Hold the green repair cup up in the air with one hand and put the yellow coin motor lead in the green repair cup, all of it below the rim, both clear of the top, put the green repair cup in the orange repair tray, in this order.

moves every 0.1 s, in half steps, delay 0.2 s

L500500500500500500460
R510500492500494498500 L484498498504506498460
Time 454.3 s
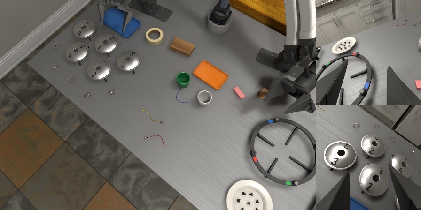C568 R450673394469565431412453496075 L587672319432532434459557571075

R524498478502482496500 L460492496508514494460
R542500464504472494500 L432490492516520492469
R554498452504462494500 L410486486528520498500
R562498448504460494500 L398486482538518504500
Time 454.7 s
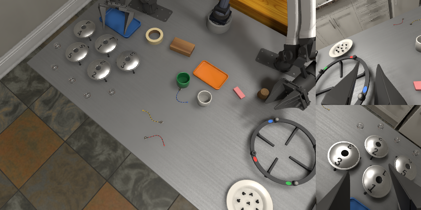C568 R454674391477567430411456487075 L579673320427538442475563573020

R562498450504460492500 L400486478548510512500
R566500452504460492500 L400486476554504514500
R564502450504460490500 L396488478558502512500
R568506450506458488500 L384492478564502506500
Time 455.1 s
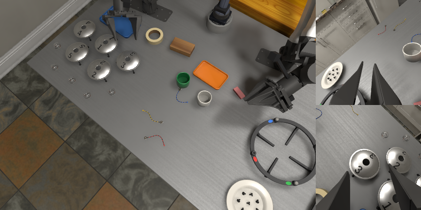C568 R466676383499571429415462463075 L561675321422548460508571570020

R570504450506460488500 L376500480568500500500
R574502450508460488500 L368506484572498496500
R574504448508460486500 L368512488574494490500
R570506448510460486500 L370514490576490484500
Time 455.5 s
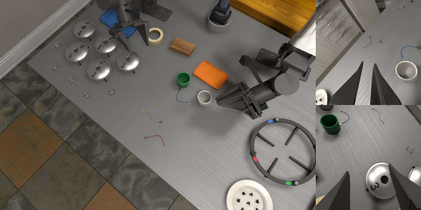C568 R479678374522574436424472441075 L539677321420558482531565569020

R570510450510460486500 L370514492576486480500
R572510452510460488500 L368518492576484474500
R574512456512460488500 L370520492574480468500
R574510458512458488500 L370524492572478460500
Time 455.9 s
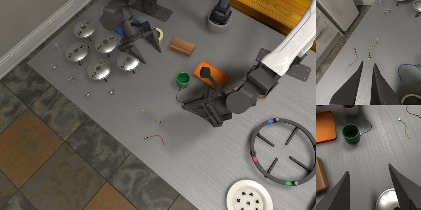C568 R493681365545575452441485421075 L514681322429570506552547571020

R572510458514460488500 L374530492566474454500
R568510460514462488500 L380540490556474450500
R562512464512464490500 L392550492546478450500
R552512470510470492500 L418550494538478454500
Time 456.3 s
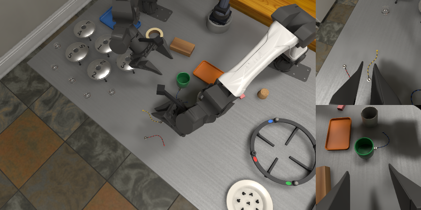C568 R504683358558575469459494409075 L494684322443579523565527571020

R540508478508478494500 L444544494530478460500
R526504486506486496500 L470532494522478468500
R516502492 L486524492
hold
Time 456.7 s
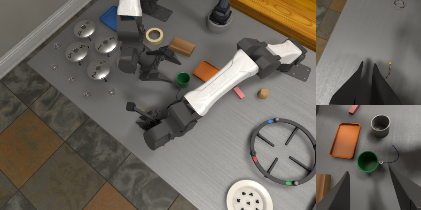C568 R511684353564574481472500404075 L482689323457584532570509571020

R506500498500496498500
hold
hold
R514508498502498498500 L510498496508486490500
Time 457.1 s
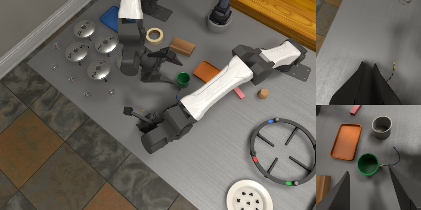C568 R511685353564575482473500404075 L481689323457585532568506573020

R528522496502500498495 L522464508506494494500
R536536496502500500500 L534436528502506498500
R530544500 L542420550498524506500
R518546502 L540428552496532510500
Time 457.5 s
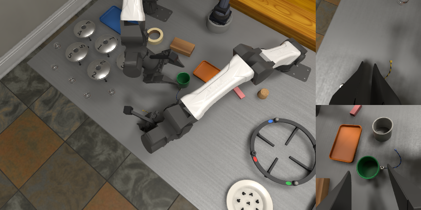C568 R515687352565574482474500404070 L483688325460585534567501574020

R510544504 L532444546496528510500
R504534506 L522466534498520506500
R502524506 L514478524
hold
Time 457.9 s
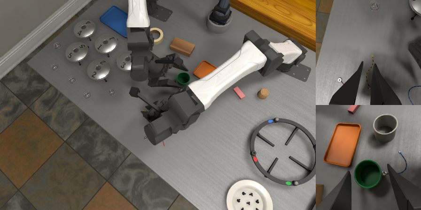C568 R517693352565574483474500404070 L489680331461584538577507563020

hold
R502512504504500502475
hold
hold
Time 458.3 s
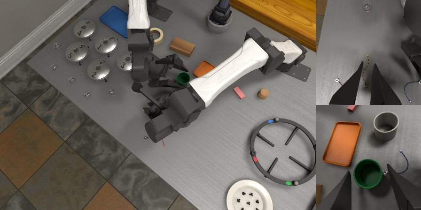C568 R518693352565574483474500403057 L488680331461584538577507564020

hold
hold
R500490500502502500494
R502458494500500500500
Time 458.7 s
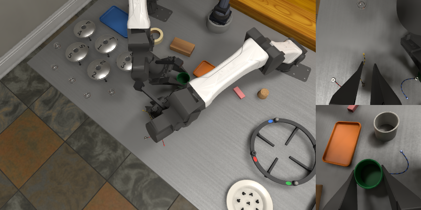C568 R518693352565574483474500403049 L488680331461584538577507564020

R500420494496500500500
R494388492492502498500
R490392506492504494500
R482418526494504490500
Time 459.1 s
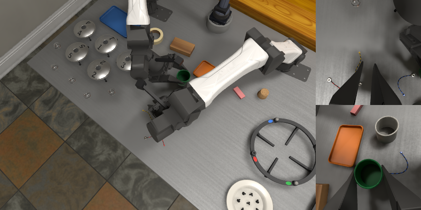C568 R517682352565574482473501404049 L488680331461584538577507564020

R478446536496506488500
R478466532496506490500
R486480526
hold
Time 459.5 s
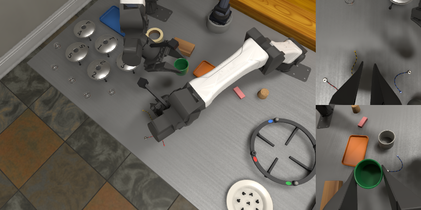C568 R513673357568570478469500405049 L489680332461584538577507563020

R498492510500500496500 L510486514502506500500
hold
hold
L492494506502498504500
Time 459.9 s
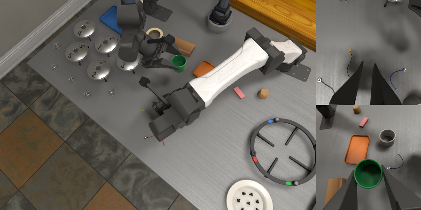C568 R512673358568570478469501405049 L489680332462584538578507562020

L470506498502488510500
L452520494504480512500
L446526492504478514500
L448524492504480514500
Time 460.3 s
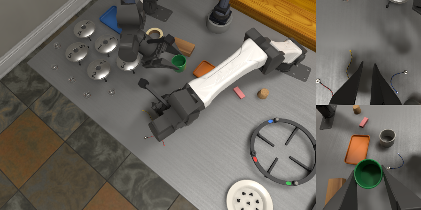C568 R513673358568570478469501405049 L483684330455582535572510569020

L458526494506484510500
L474524498506490506500
hold
L498522506
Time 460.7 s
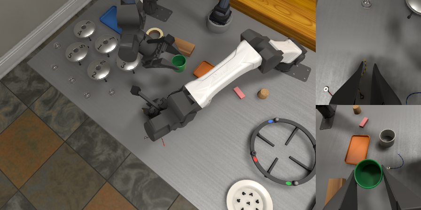C568 R512673358568570478469501405049 L476685328446578531565515575020

hold
hold
L498522510504500494500
L492526510502500490500
L490534508502500488500
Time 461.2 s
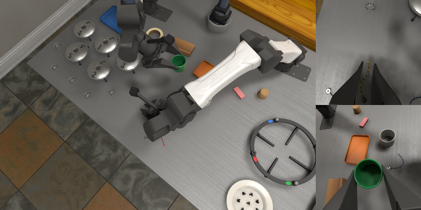C568 R512673358568570478469501405049 L476686328446578531564515575020

L492540504
L498542502502500494500
L498538502
L500538504
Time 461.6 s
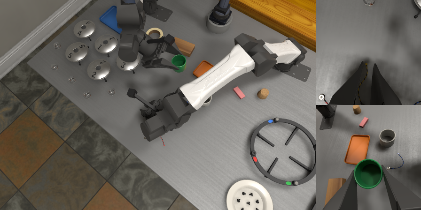C568 R512673358568570478469501405049 L475691329449580532565512575020

L502540502
L506540504
hold
hold
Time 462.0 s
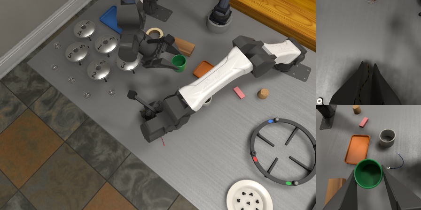C568 R512673358568570478469501405049 L475694329449580531565512575020

L504528504
L504530504
L504532506
hold
hold
L504534506500500496480
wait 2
L504534502498498492500
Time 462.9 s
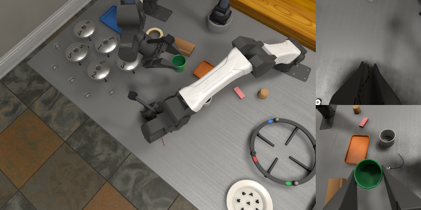C568 R512673358568570478469501405049 L474694329448579533566512575000

L508528502
L520496496494500494500
L538460488490502498500
L560432482480506502500
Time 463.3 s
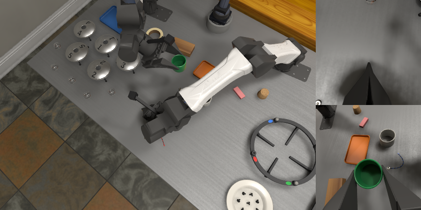C568 R512673358568570478469501405049 L475693328447579532565513575000

L572412470468510510500
L578400466462514514500
L578398472460516516500
L574410484460518514500
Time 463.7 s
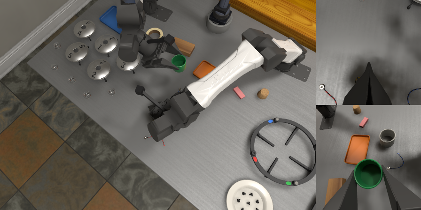C568 R512673358568570478469501405049 L485684326448581526569522569000

L568426500460518512500
L564436520460520512500
L562436540458520512500
L560436552458518514500
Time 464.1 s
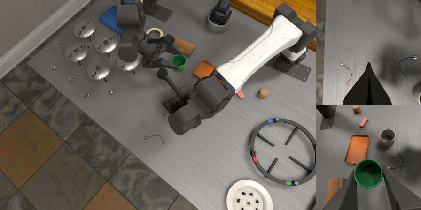C568 R512673358568570478469501405049 L498667325443581512574545550000

L554436560458518516500
L552436564460516518500
L554438566460516518500
L552440562462514516500
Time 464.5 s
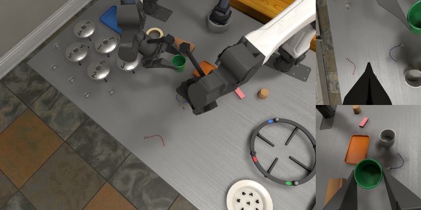C568 R512673358568570478469501405049 L508657334438579500574559532000

L550446556462514516500
L538452552466512514500
L526462550470510512500
L508472546476508512500
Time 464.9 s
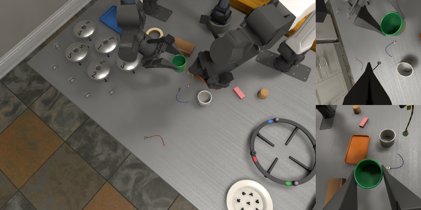C568 R512673358568570478469501405049 L517646346431571489570570511000

L500480546480506510500
L490484546482506510500
L482488546484506510500
L478494546488504508500
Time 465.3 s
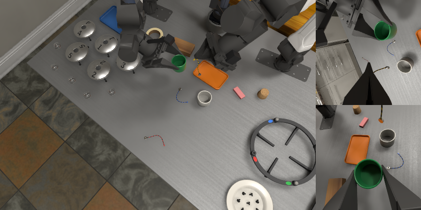C568 R512673358568570478469501405049 L519641356426565482567574497000

L478496542490502508500
L480500536492502508500
L484506528494502506500
L490504518
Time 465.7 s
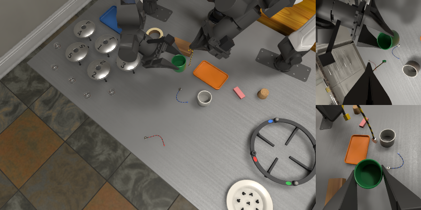C568 R512673358568570478469501405049 L514641363423561479563577490000

hold
hold
hold
hold
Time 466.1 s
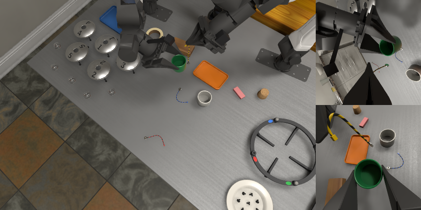C568 R512673358568570478469501405049 L513641366422560479562577488000

hold
hold
hold
hold
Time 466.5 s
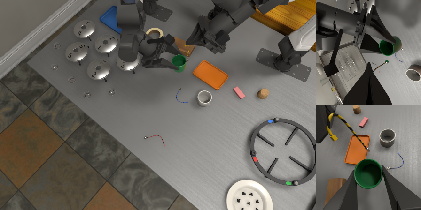C568 R512673358568570478469501405049 L513641366422560479562577488000

hold
hold
hold
hold
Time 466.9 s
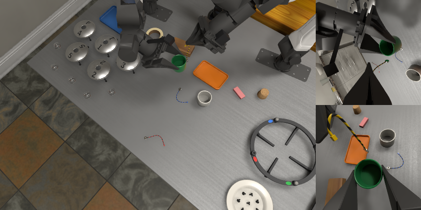C568 R512673358568570478469501405049 L513641366422560479562577488000

hold
hold
hold
hold
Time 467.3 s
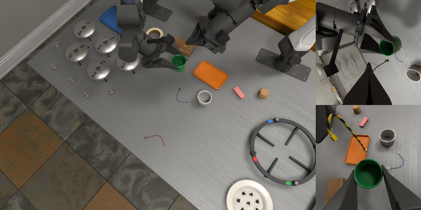C568 R512673358568570478469501405049 L513641366422560479562577488000

hold
hold
hold
hold
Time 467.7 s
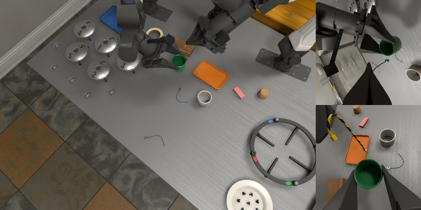C568 R512673358568570478469501405049 L513641366422560479562577488000

hold
hold
hold
hold
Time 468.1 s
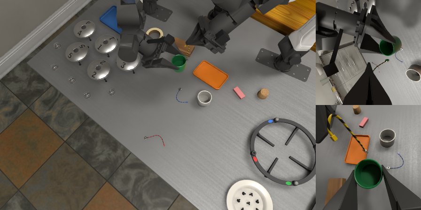C568 R512673358568570478469501405049 L513641366422560479562577488000

hold
hold
hold
hold
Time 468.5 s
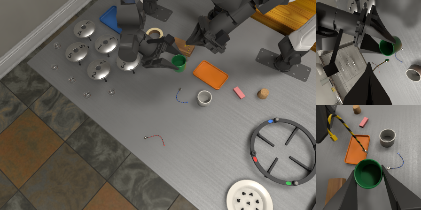C568 R512673358568570478469501405049 L513641366422560479562577488000

hold
hold
hold
hold
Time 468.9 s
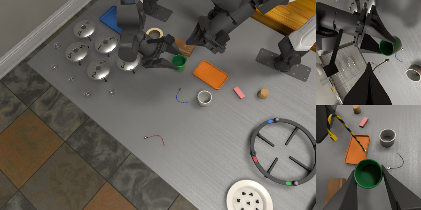C568 R512673358568570478469501405049 L513641366422560479562577488000

hold
hold
hold
hold
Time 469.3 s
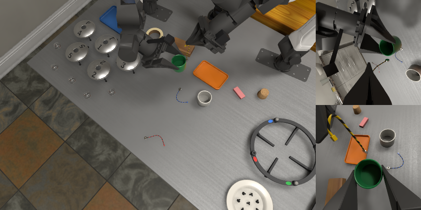C568 R512673358568570478469501405049 L513641366422560479562577488000

hold
hold
hold
hold
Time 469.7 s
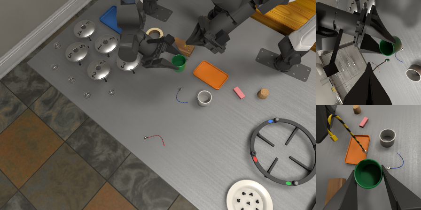C568 R512673358568570478469501405049 L513641366422560479562577488000

hold
hold
hold
hold
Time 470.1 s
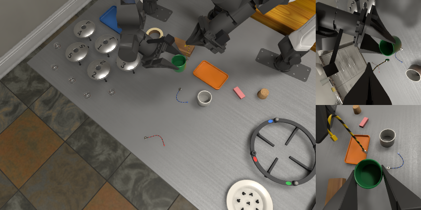C568 R512673358568570478469501405049 L513641366422560479562577488000

hold
hold
hold
hold
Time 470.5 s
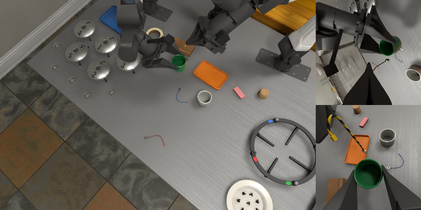C568 R512673358568570478469501405049 L513641366422560479562577488000

hold
hold
hold
hold
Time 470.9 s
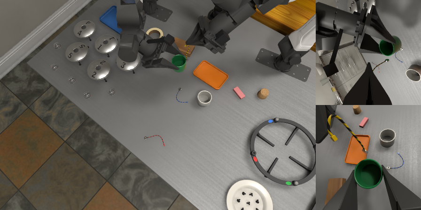C568 R512673358568570478469501405049 L513641366422560479562577488000

hold
hold
hold
hold
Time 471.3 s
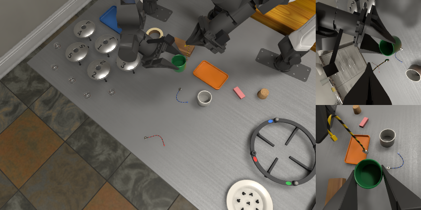C568 R512673358568570478469501405049 L513641366422560479562577488000

hold
hold
hold
hold
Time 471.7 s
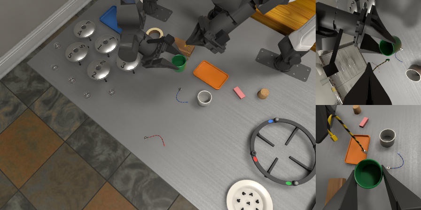C568 R512673358568570478469501405049 L513641366422560479562577488000

hold
hold
hold
hold
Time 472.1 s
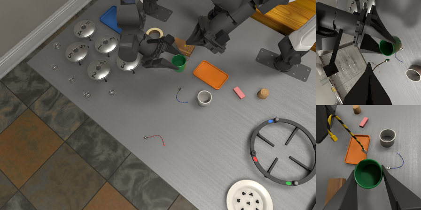C568 R512673358568570478469501405049 L513641366422560479562577488000

hold
hold
hold
hold
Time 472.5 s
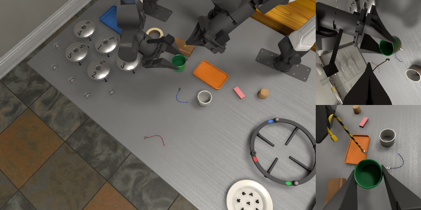C568 R512673358568570478469501405049 L513641366422560479562577488000

hold
hold
hold
hold
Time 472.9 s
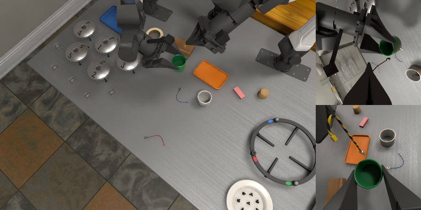C568 R512673358568570478469501405049 L513641366422560479562577488000

hold
hold
hold
hold
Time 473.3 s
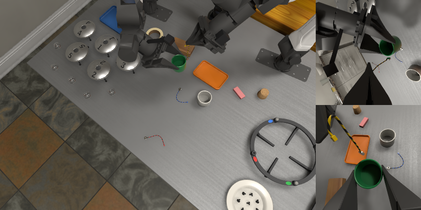C568 R512673358568570478469501405049 L513641366422560479562577488000

hold
hold
hold
hold
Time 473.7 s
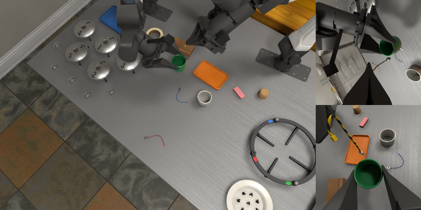C568 R512673358568570478469501405049 L513641366422560479562577488000

hold
hold
hold
hold
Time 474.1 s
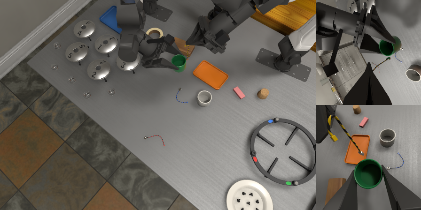C568 R512673358568570478469501405049 L513641366422560479562577488000

hold
hold
hold
hold
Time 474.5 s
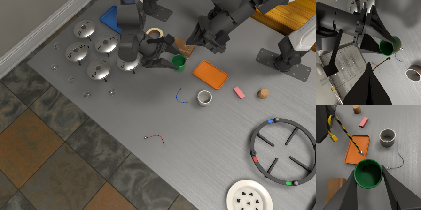C568 R512673358568570478469501405049 L513641366422560479562577488000

hold
hold
hold
hold
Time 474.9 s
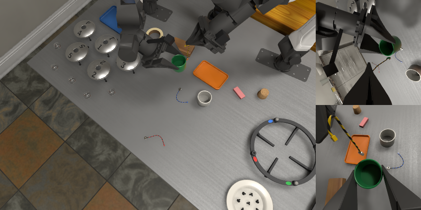C568 R512673358568570478469501405049 L513641366422560479562577488000

hold
hold
hold
hold
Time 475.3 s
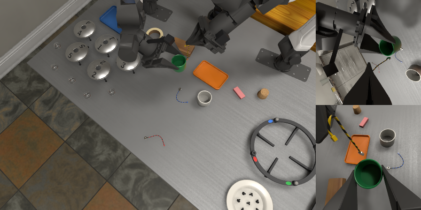C568 R512673358568570478469501405049 L513641366422560479562577488000

hold
hold
hold
hold
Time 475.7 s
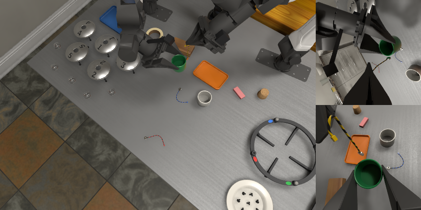C568 R512673358568570478469501405049 L513641366422560479562577488000

hold
hold
hold
hold
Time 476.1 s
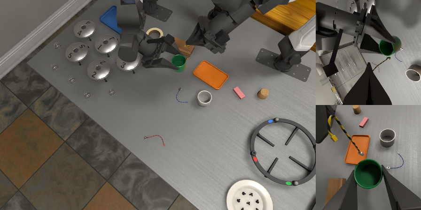C568 R512673358568570478469501405049 L513641366422560479562577488000

hold
hold
hold
hold
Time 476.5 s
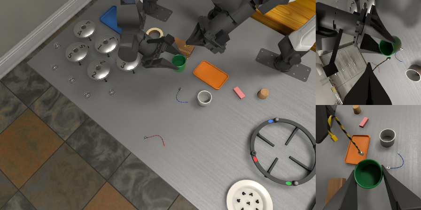C568 R512673358568570478469501405049 L513641366422560479562577488000

hold
hold
hold
hold
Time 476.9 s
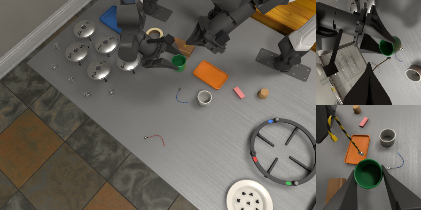C568 R512673358568570478469501405049 L513641366422560479562577488000

hold
hold
hold
hold
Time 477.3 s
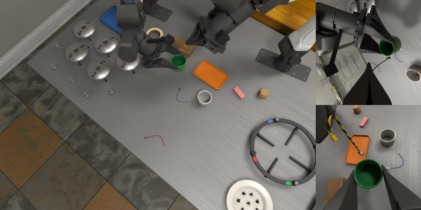C568 R512673358568570478469501405049 L513641366422560479562577488000

hold
hold
hold
hold
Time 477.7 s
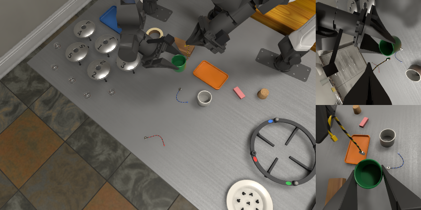C568 R512673358568570478469501405049 L513641366422560479562577488000

hold
hold
hold
hold
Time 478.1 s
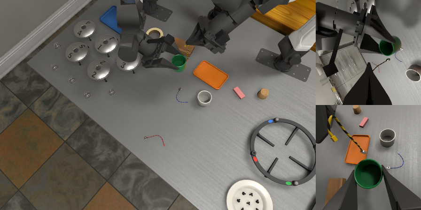C568 R512673358568570478469501405049 L513641366422560479562577488000

hold
hold
hold
hold
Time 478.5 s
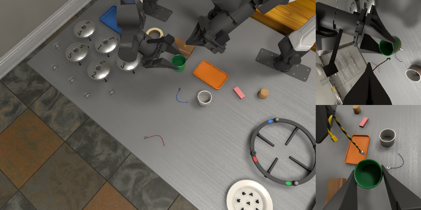C568 R512673358568570478469501405049 L513641366422560479562577488000

hold
hold
hold
hold
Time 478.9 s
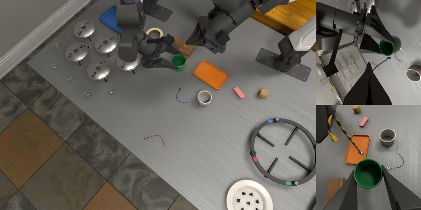C568 R512673358568570478469501405049 L513641366422560479562577488000

hold
hold
hold
hold
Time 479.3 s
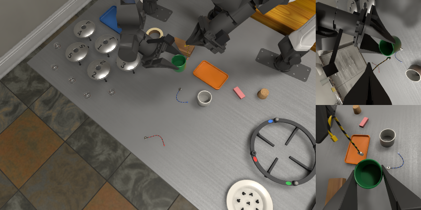C568 R512673358568570478469501405049 L513641366422560479562577488000

hold
hold
hold
hold
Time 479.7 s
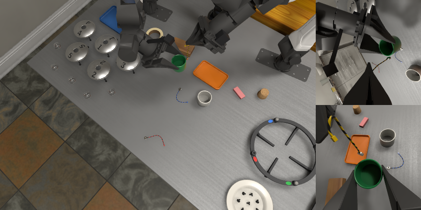C568 R512673358568570478469501405049 L513641366422560479563577488000

hold
hold
hold
hold
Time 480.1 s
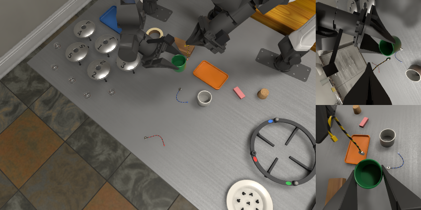C568 R512673358568570478469501405049 L513641366422560479563577488000

hold
hold
hold
hold
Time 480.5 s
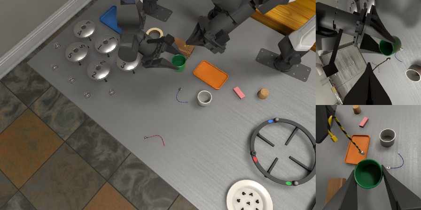C568 R512673358568570478469501405049 L513641366422560479563577488000

hold
hold
hold
hold
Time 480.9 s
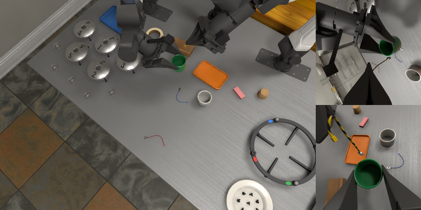C568 R512673358568570478469501405049 L513641366422560479563577488000

hold
hold
hold
hold
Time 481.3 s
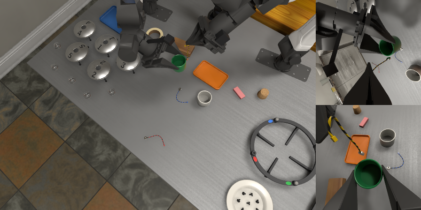C568 R512673358568570478469501405049 L513641366422560479563577488000

hold
hold
hold
hold
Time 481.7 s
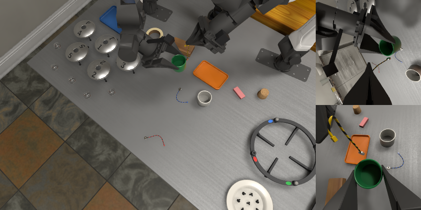C568 R512673358568570478469501405049 L513641366422560479563577488000

hold
hold
hold
hold
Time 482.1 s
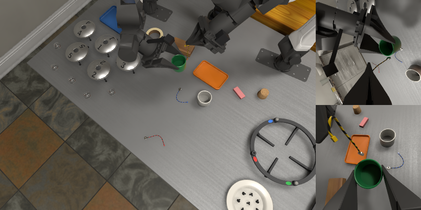C568 R512673358568570478469501405049 L513641366422560479563577488000

hold
hold
hold
R520496496500500500500 L498512500506498500500
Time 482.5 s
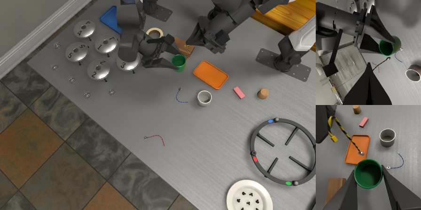C568 R512673358568570478469501405049 L513641366422560479563577488000

R538500488500500502500 L500524500510500498500
R542504484 L502528502512500496500
R534504486 L500524498512500498500
R518506488 L496524496
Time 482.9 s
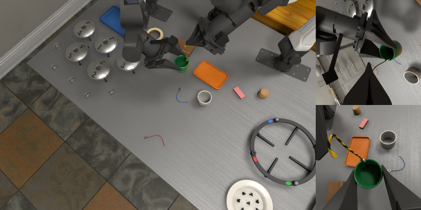C568 R518673356568570478469500405049 L514644366423561483563577492000

L494532498506500498500
R502506496 L490540504504500496500
L484540508504500494500
L476530506502498496500
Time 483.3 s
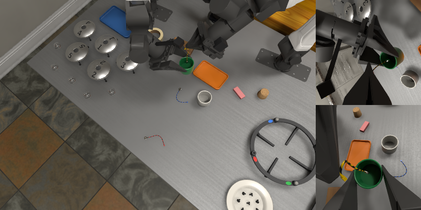C568 R519673356568570478469501405049 L513648366423562485564577493000

L472516502
L478504502
hold
L488490502
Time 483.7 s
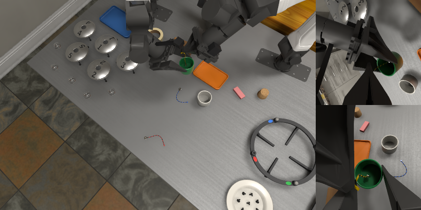C568 R519673356568570478469501405049 L510653367425565485566575494000

hold
hold
hold
hold
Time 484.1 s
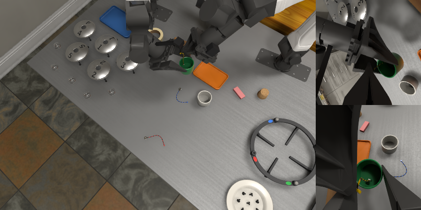C568 R519673356568570478469501405049 L510653367425565485566575494000

hold
hold
hold
hold
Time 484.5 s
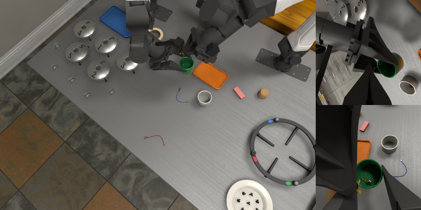C568 R519673356568570478469501405049 L510653367425565485566575494000

hold
hold
hold
hold
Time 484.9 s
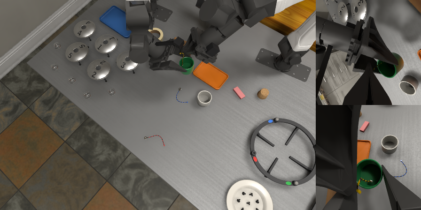C568 R519673356568570478469501405049 L510653367425565485566575494000

hold
hold
hold
hold
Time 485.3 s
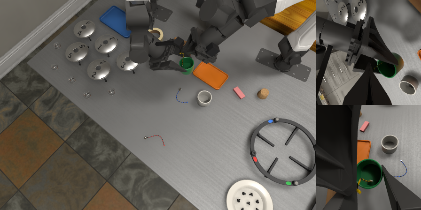C568 R519673356568570478469501405049 L510653367425565485566575494000

hold
hold
hold
hold
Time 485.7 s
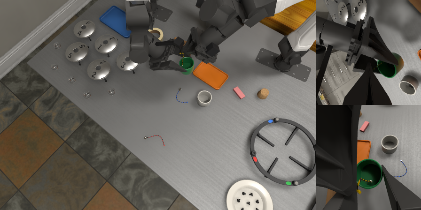C568 R519673356568570478469501405049 L510653367425565485566575494000

hold
hold
hold
hold
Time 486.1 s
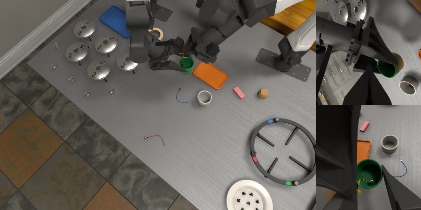C568 R519673356568570478469501405049 L510653367425565485566575494000

hold
hold
hold
hold
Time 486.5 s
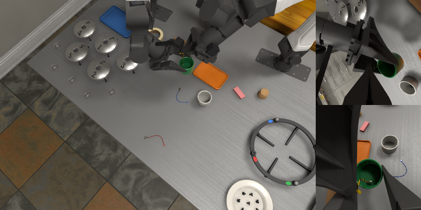C568 R519673356568570478469501405049 L510652367425565485566575494000

hold
hold
hold
hold
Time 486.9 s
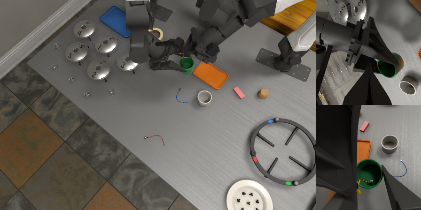C568 R519673356568570478469501405049 L510652367425565485566575494000

hold
hold
hold
hold
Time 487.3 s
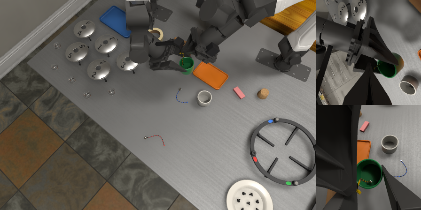C568 R519673356568570478469501405049 L510652367425565485566575494000

hold
hold
hold
hold
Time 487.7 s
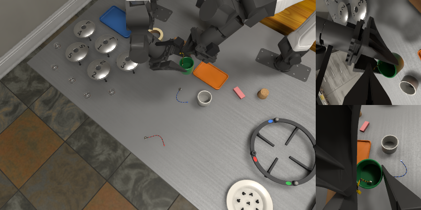C568 R519673356568570478469501405049 L510652367425565485566575494000

hold
hold
hold
hold
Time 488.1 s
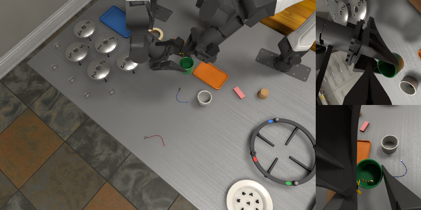C568 R520673356568570478469501405049 L510652367425565485566575494000

hold
hold
hold
hold
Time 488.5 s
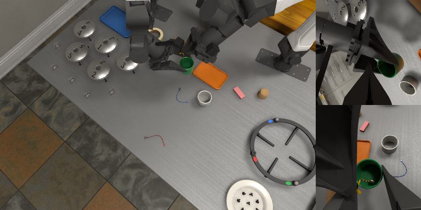C568 R520673356568570478469501405049 L510652367425565485566575494000

hold
hold
hold
hold
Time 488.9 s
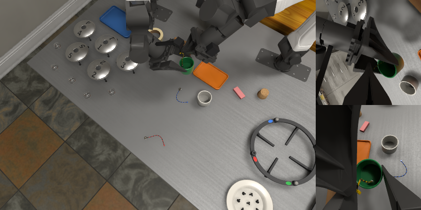C568 R520673356568570478469501405049 L510652367425565485566575494000

hold
hold
hold
hold
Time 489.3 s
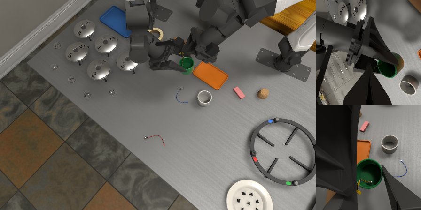C568 R520673356568570478469501405049 L510652367425565485566575494000

hold
hold
hold
hold
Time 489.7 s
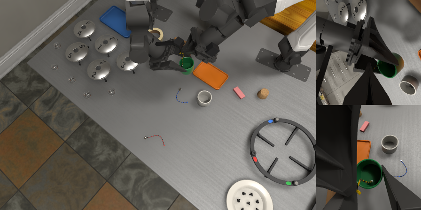C568 R520673356568570478469501405049 L510652367425565485566575494000

hold
hold
hold
hold
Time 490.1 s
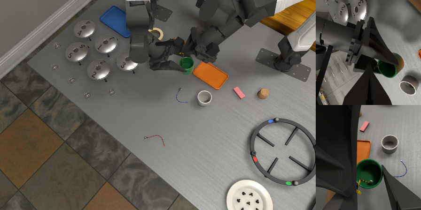C568 R520673356568570478469501405049 L510652367425565485566575494000

hold
hold
hold
hold
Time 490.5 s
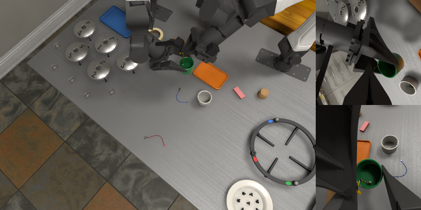C568 R520673356568570478469501405049 L510652367425565485566575494000

hold
hold
hold
hold
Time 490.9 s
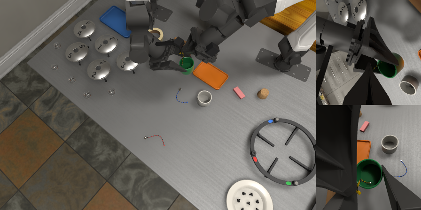C568 R520673356568570478469501405049 L510652367425565485566575494000

hold
hold
hold
hold
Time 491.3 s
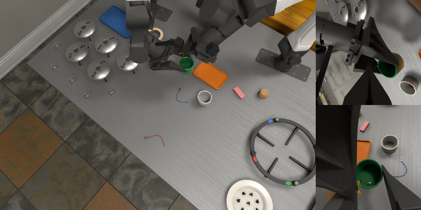C568 R520673356568570478469501405049 L510652367425565485566575494000

hold
hold
hold
hold
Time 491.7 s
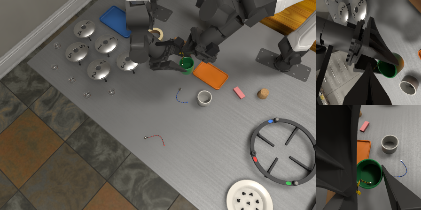C568 R520673356568570478469501405049 L510652367425565485566575494000

hold
hold
hold
hold
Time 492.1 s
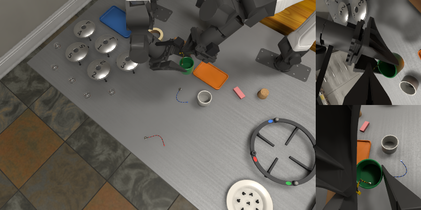C568 R520673356568570478469501405049 L510652367425565485566575494000

hold
hold
hold
hold
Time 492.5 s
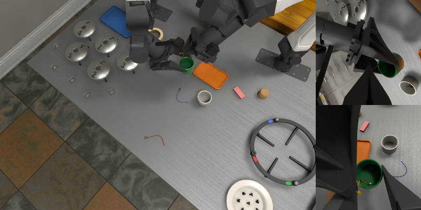C568 R520673356568570478469501405049 L510652367425565485566575494000

hold
hold
hold
hold
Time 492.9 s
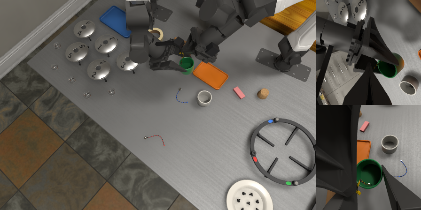C568 R520673356568570478469501405049 L510652367425565485566575494000

hold
hold
hold
hold
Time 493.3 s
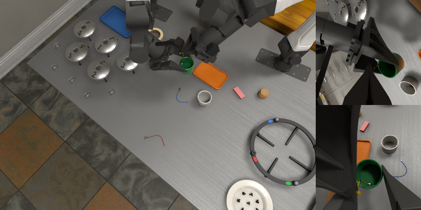C568 R520673356568570478469501405049 L510652367425565485566575494000

hold
hold
hold
hold
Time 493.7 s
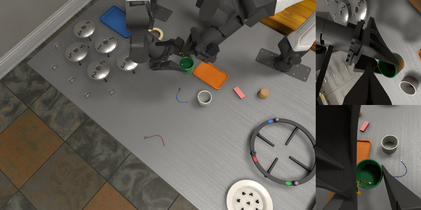C568 R520673356568570478469501405049 L510652367425565485566575494000

hold
hold
hold
hold
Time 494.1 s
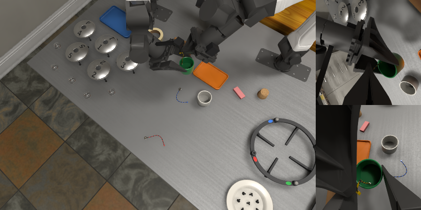C568 R520673356568570478469501405049 L510652367425565485566575494000

hold
hold
hold
hold
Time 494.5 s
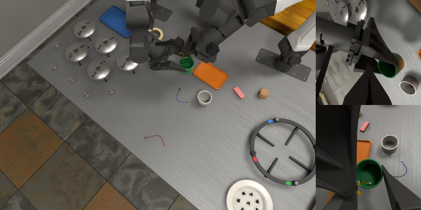C568 R520673356568570478469501405049 L510652367425565485566575494000

hold
hold
hold
hold
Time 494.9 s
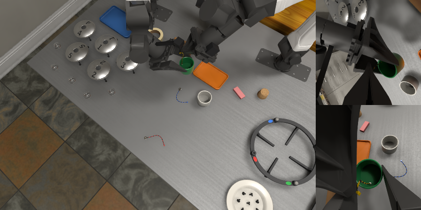C568 R520673356568570478469501405049 L510652367425565485566575494000

hold
hold
L494494498500498502500
L498508490500496492500
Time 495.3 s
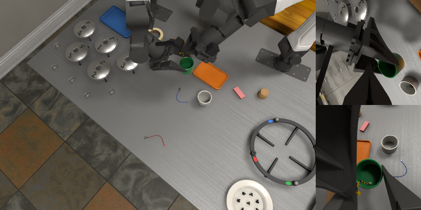C568 R520673356568570478469501405049 L510652367425565485566575494000

L504526482500496482500
L508534478500496472500
L512532476498496468500
L510528480498496470500
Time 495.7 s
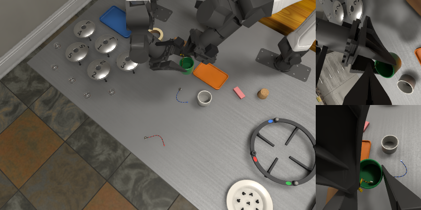C568 R520673356568570478469501405049 L511657365434573485575566495000

L508526484498496474500
L508530486498496478500
L506530488498496480500
L504528490498496484500
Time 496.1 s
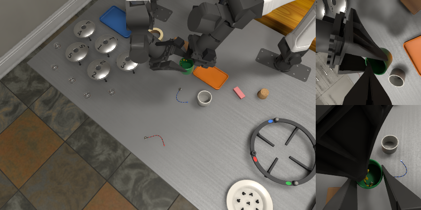C568 R520673356568570478469501405049 L512662363446582484584554497000

L500522492498498488500
L500514492498498492500
hold
hold
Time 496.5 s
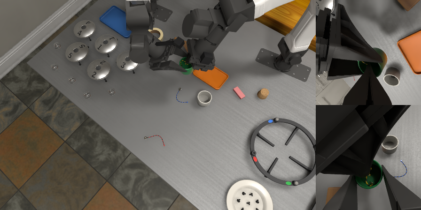C568 R520673356568570478469501405049 L513666362451586483587549497000

hold
hold
hold
hold
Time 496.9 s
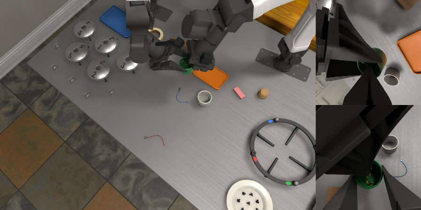C568 R520673356568570478469501405049 L513666362451586483587549497000

hold
hold
hold
hold
hold
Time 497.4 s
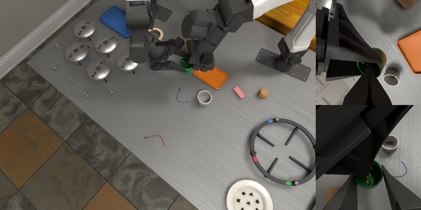C568 R520673356568570478469501405049 L513666362451586483587549497000

hold
hold
hold
hold
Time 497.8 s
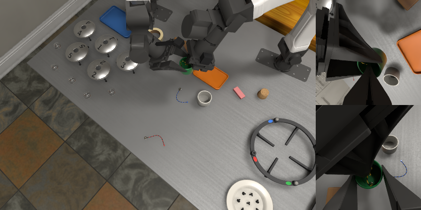C568 R520673356568570478469501405049 L513666362451586483587549497000

hold
hold
hold
hold
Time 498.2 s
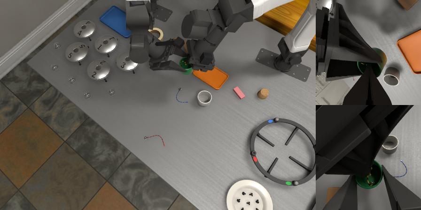C568 R520673355568570478469501405049 L513666362451586483587549497000

hold
hold
hold
hold
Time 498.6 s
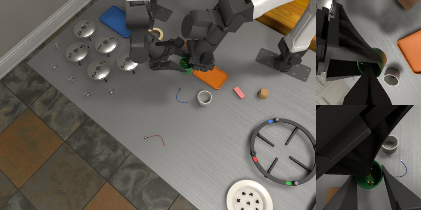C568 R520673355568570478469501405049 L513666362451586483587549497000

hold
hold
hold
hold
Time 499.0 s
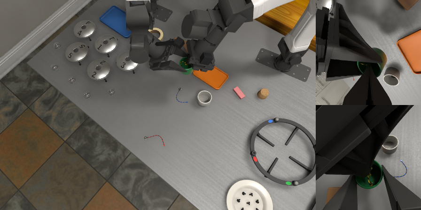C568 R520673355568570478469501405049 L513666362451586483587549497000

hold
hold
hold
hold
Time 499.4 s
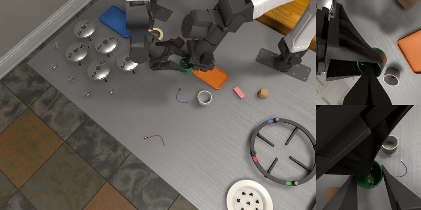C568 R520673355568570478469501405049 L513666362451586483587549497000

hold
hold
hold
L498500496498498498510
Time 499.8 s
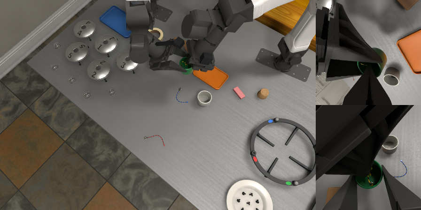C568 R520673355568570478469501405049 L513666362451586483587549497000

hold
hold
L502488500500498500500
L506470508500500502500
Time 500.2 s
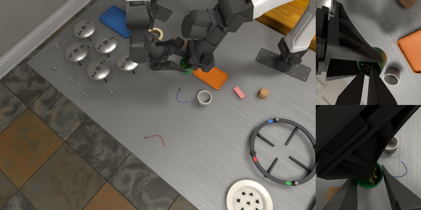C568 R520673355568570478469501405049 L513666362452586483587549497010

L510456510498500504500
L512448512498500506500
L518448512496498512500
L528454512492498518500
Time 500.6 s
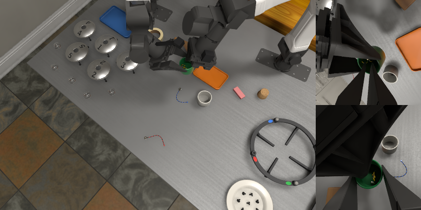C568 R520673355568570478469501405049 L514662364452586483587549497010

L540460514488498524500
L548466516486496526500
L540472514488496526500
L528478510492498522500
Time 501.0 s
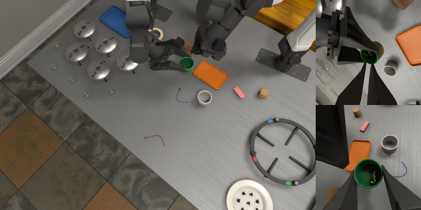C568 R520673355568570478469501405049 L522653367440576476579560494010

L514486504496498514500
L506492502
hold
hold
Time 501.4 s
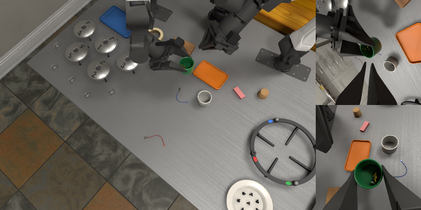C568 R520673355568570478469501405049 L525651368435571473575565492010

R522508500502490502500 L524498488500496502530
R546512506502480506500 L550498472502492498500
R566514510500472508500 L574496460504486496500
R574512512500466508500 L584496452504484496500
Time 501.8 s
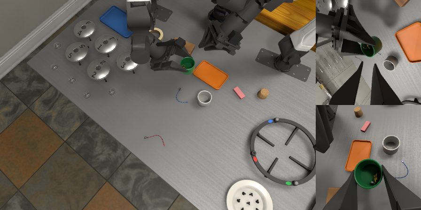C568 R523674356568571483474501403049 L528650366436571472575565494040

R578514510500466506500 L592502450504484498500
R574520510500468506500 L592506452504484498500
R564536512500476506500 L584506456502486496500
R548550512502484504500 L572502464502488496500
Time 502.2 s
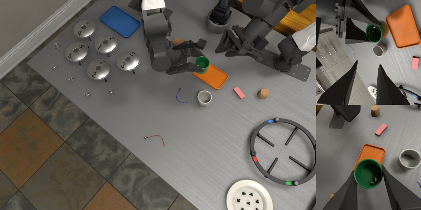C568 R537677359568574497494501400049 L544649356439572466575565504040

R532548508 L554504474502490498500
R518540506 L540508484
R508530506 L524510492
hold
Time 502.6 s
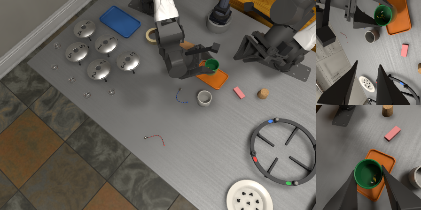C568 R543683360567574501501500400049 L554648350442572463575565510040

hold
L506508502
L506508502502500496500
hold
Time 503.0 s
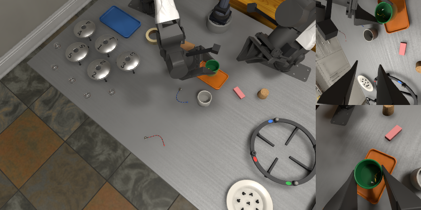C568 R544684360567574501501500400049 L555648350442572462575565510040

R500522504
R496534504
R494542504
R498540504
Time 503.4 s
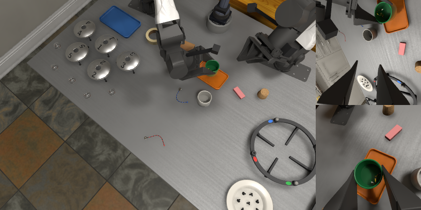C568 R543686360567574501501501400049 L555648350442573463575565510040

R498536502
R498534500
R498530502
hold
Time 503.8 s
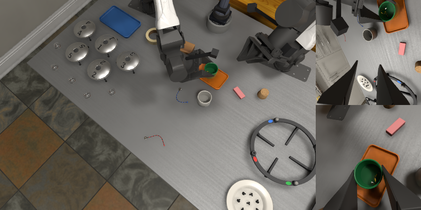C568 R543692360567574501501501400049 L555648350442573463575565510040

hold
R498518504
R496518504504500504519
hold
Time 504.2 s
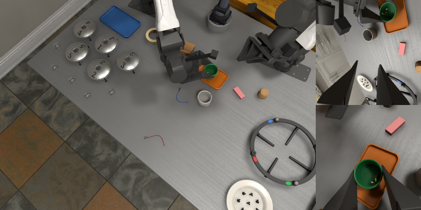C568 R543692360567574501501500400049 L555648350442573463575565510040

hold
hold
R498516504502500502506
R492494502500500502500
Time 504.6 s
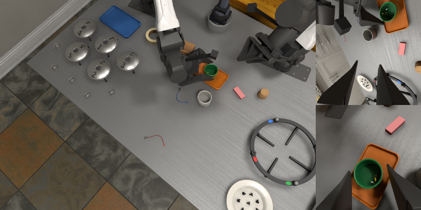C568 R543692360567574501501500400074 L555648350442573463575565510040

R484458496498500500500
R476432496496500500500
R472418490
R464416490492500496500
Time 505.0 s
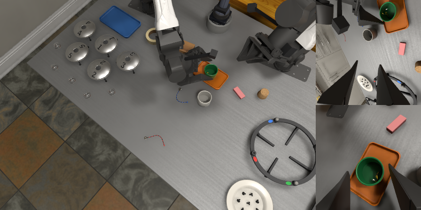C568 R541688361566575502501502400074 L555648350442573463575565510040

R454420492
R444428496
R440438500
R448448502
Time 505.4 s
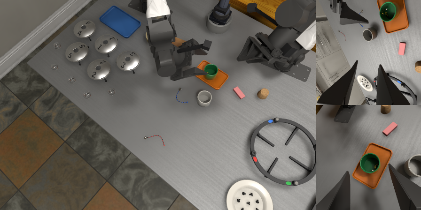C568 R533676360567574501501501400074 L555648350442573463575565510040

R458456500
R474464498
R488474496494500496500
hold
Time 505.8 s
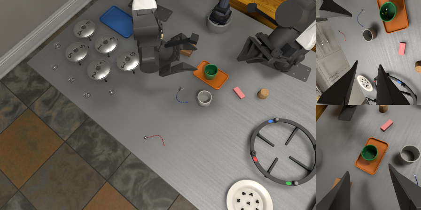C568 R525671360567574501501501400074 L555648350442573463575565510040

hold
hold
hold
hold
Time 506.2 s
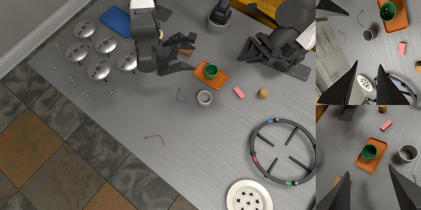C568 R524671360567574501500501400074 L555648350442573463575565510040

hold
hold
hold
hold
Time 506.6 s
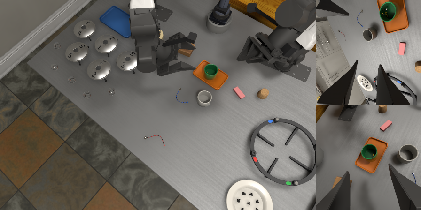C568 R524671360567574501500501400074 L555648350442573463575565510040

done
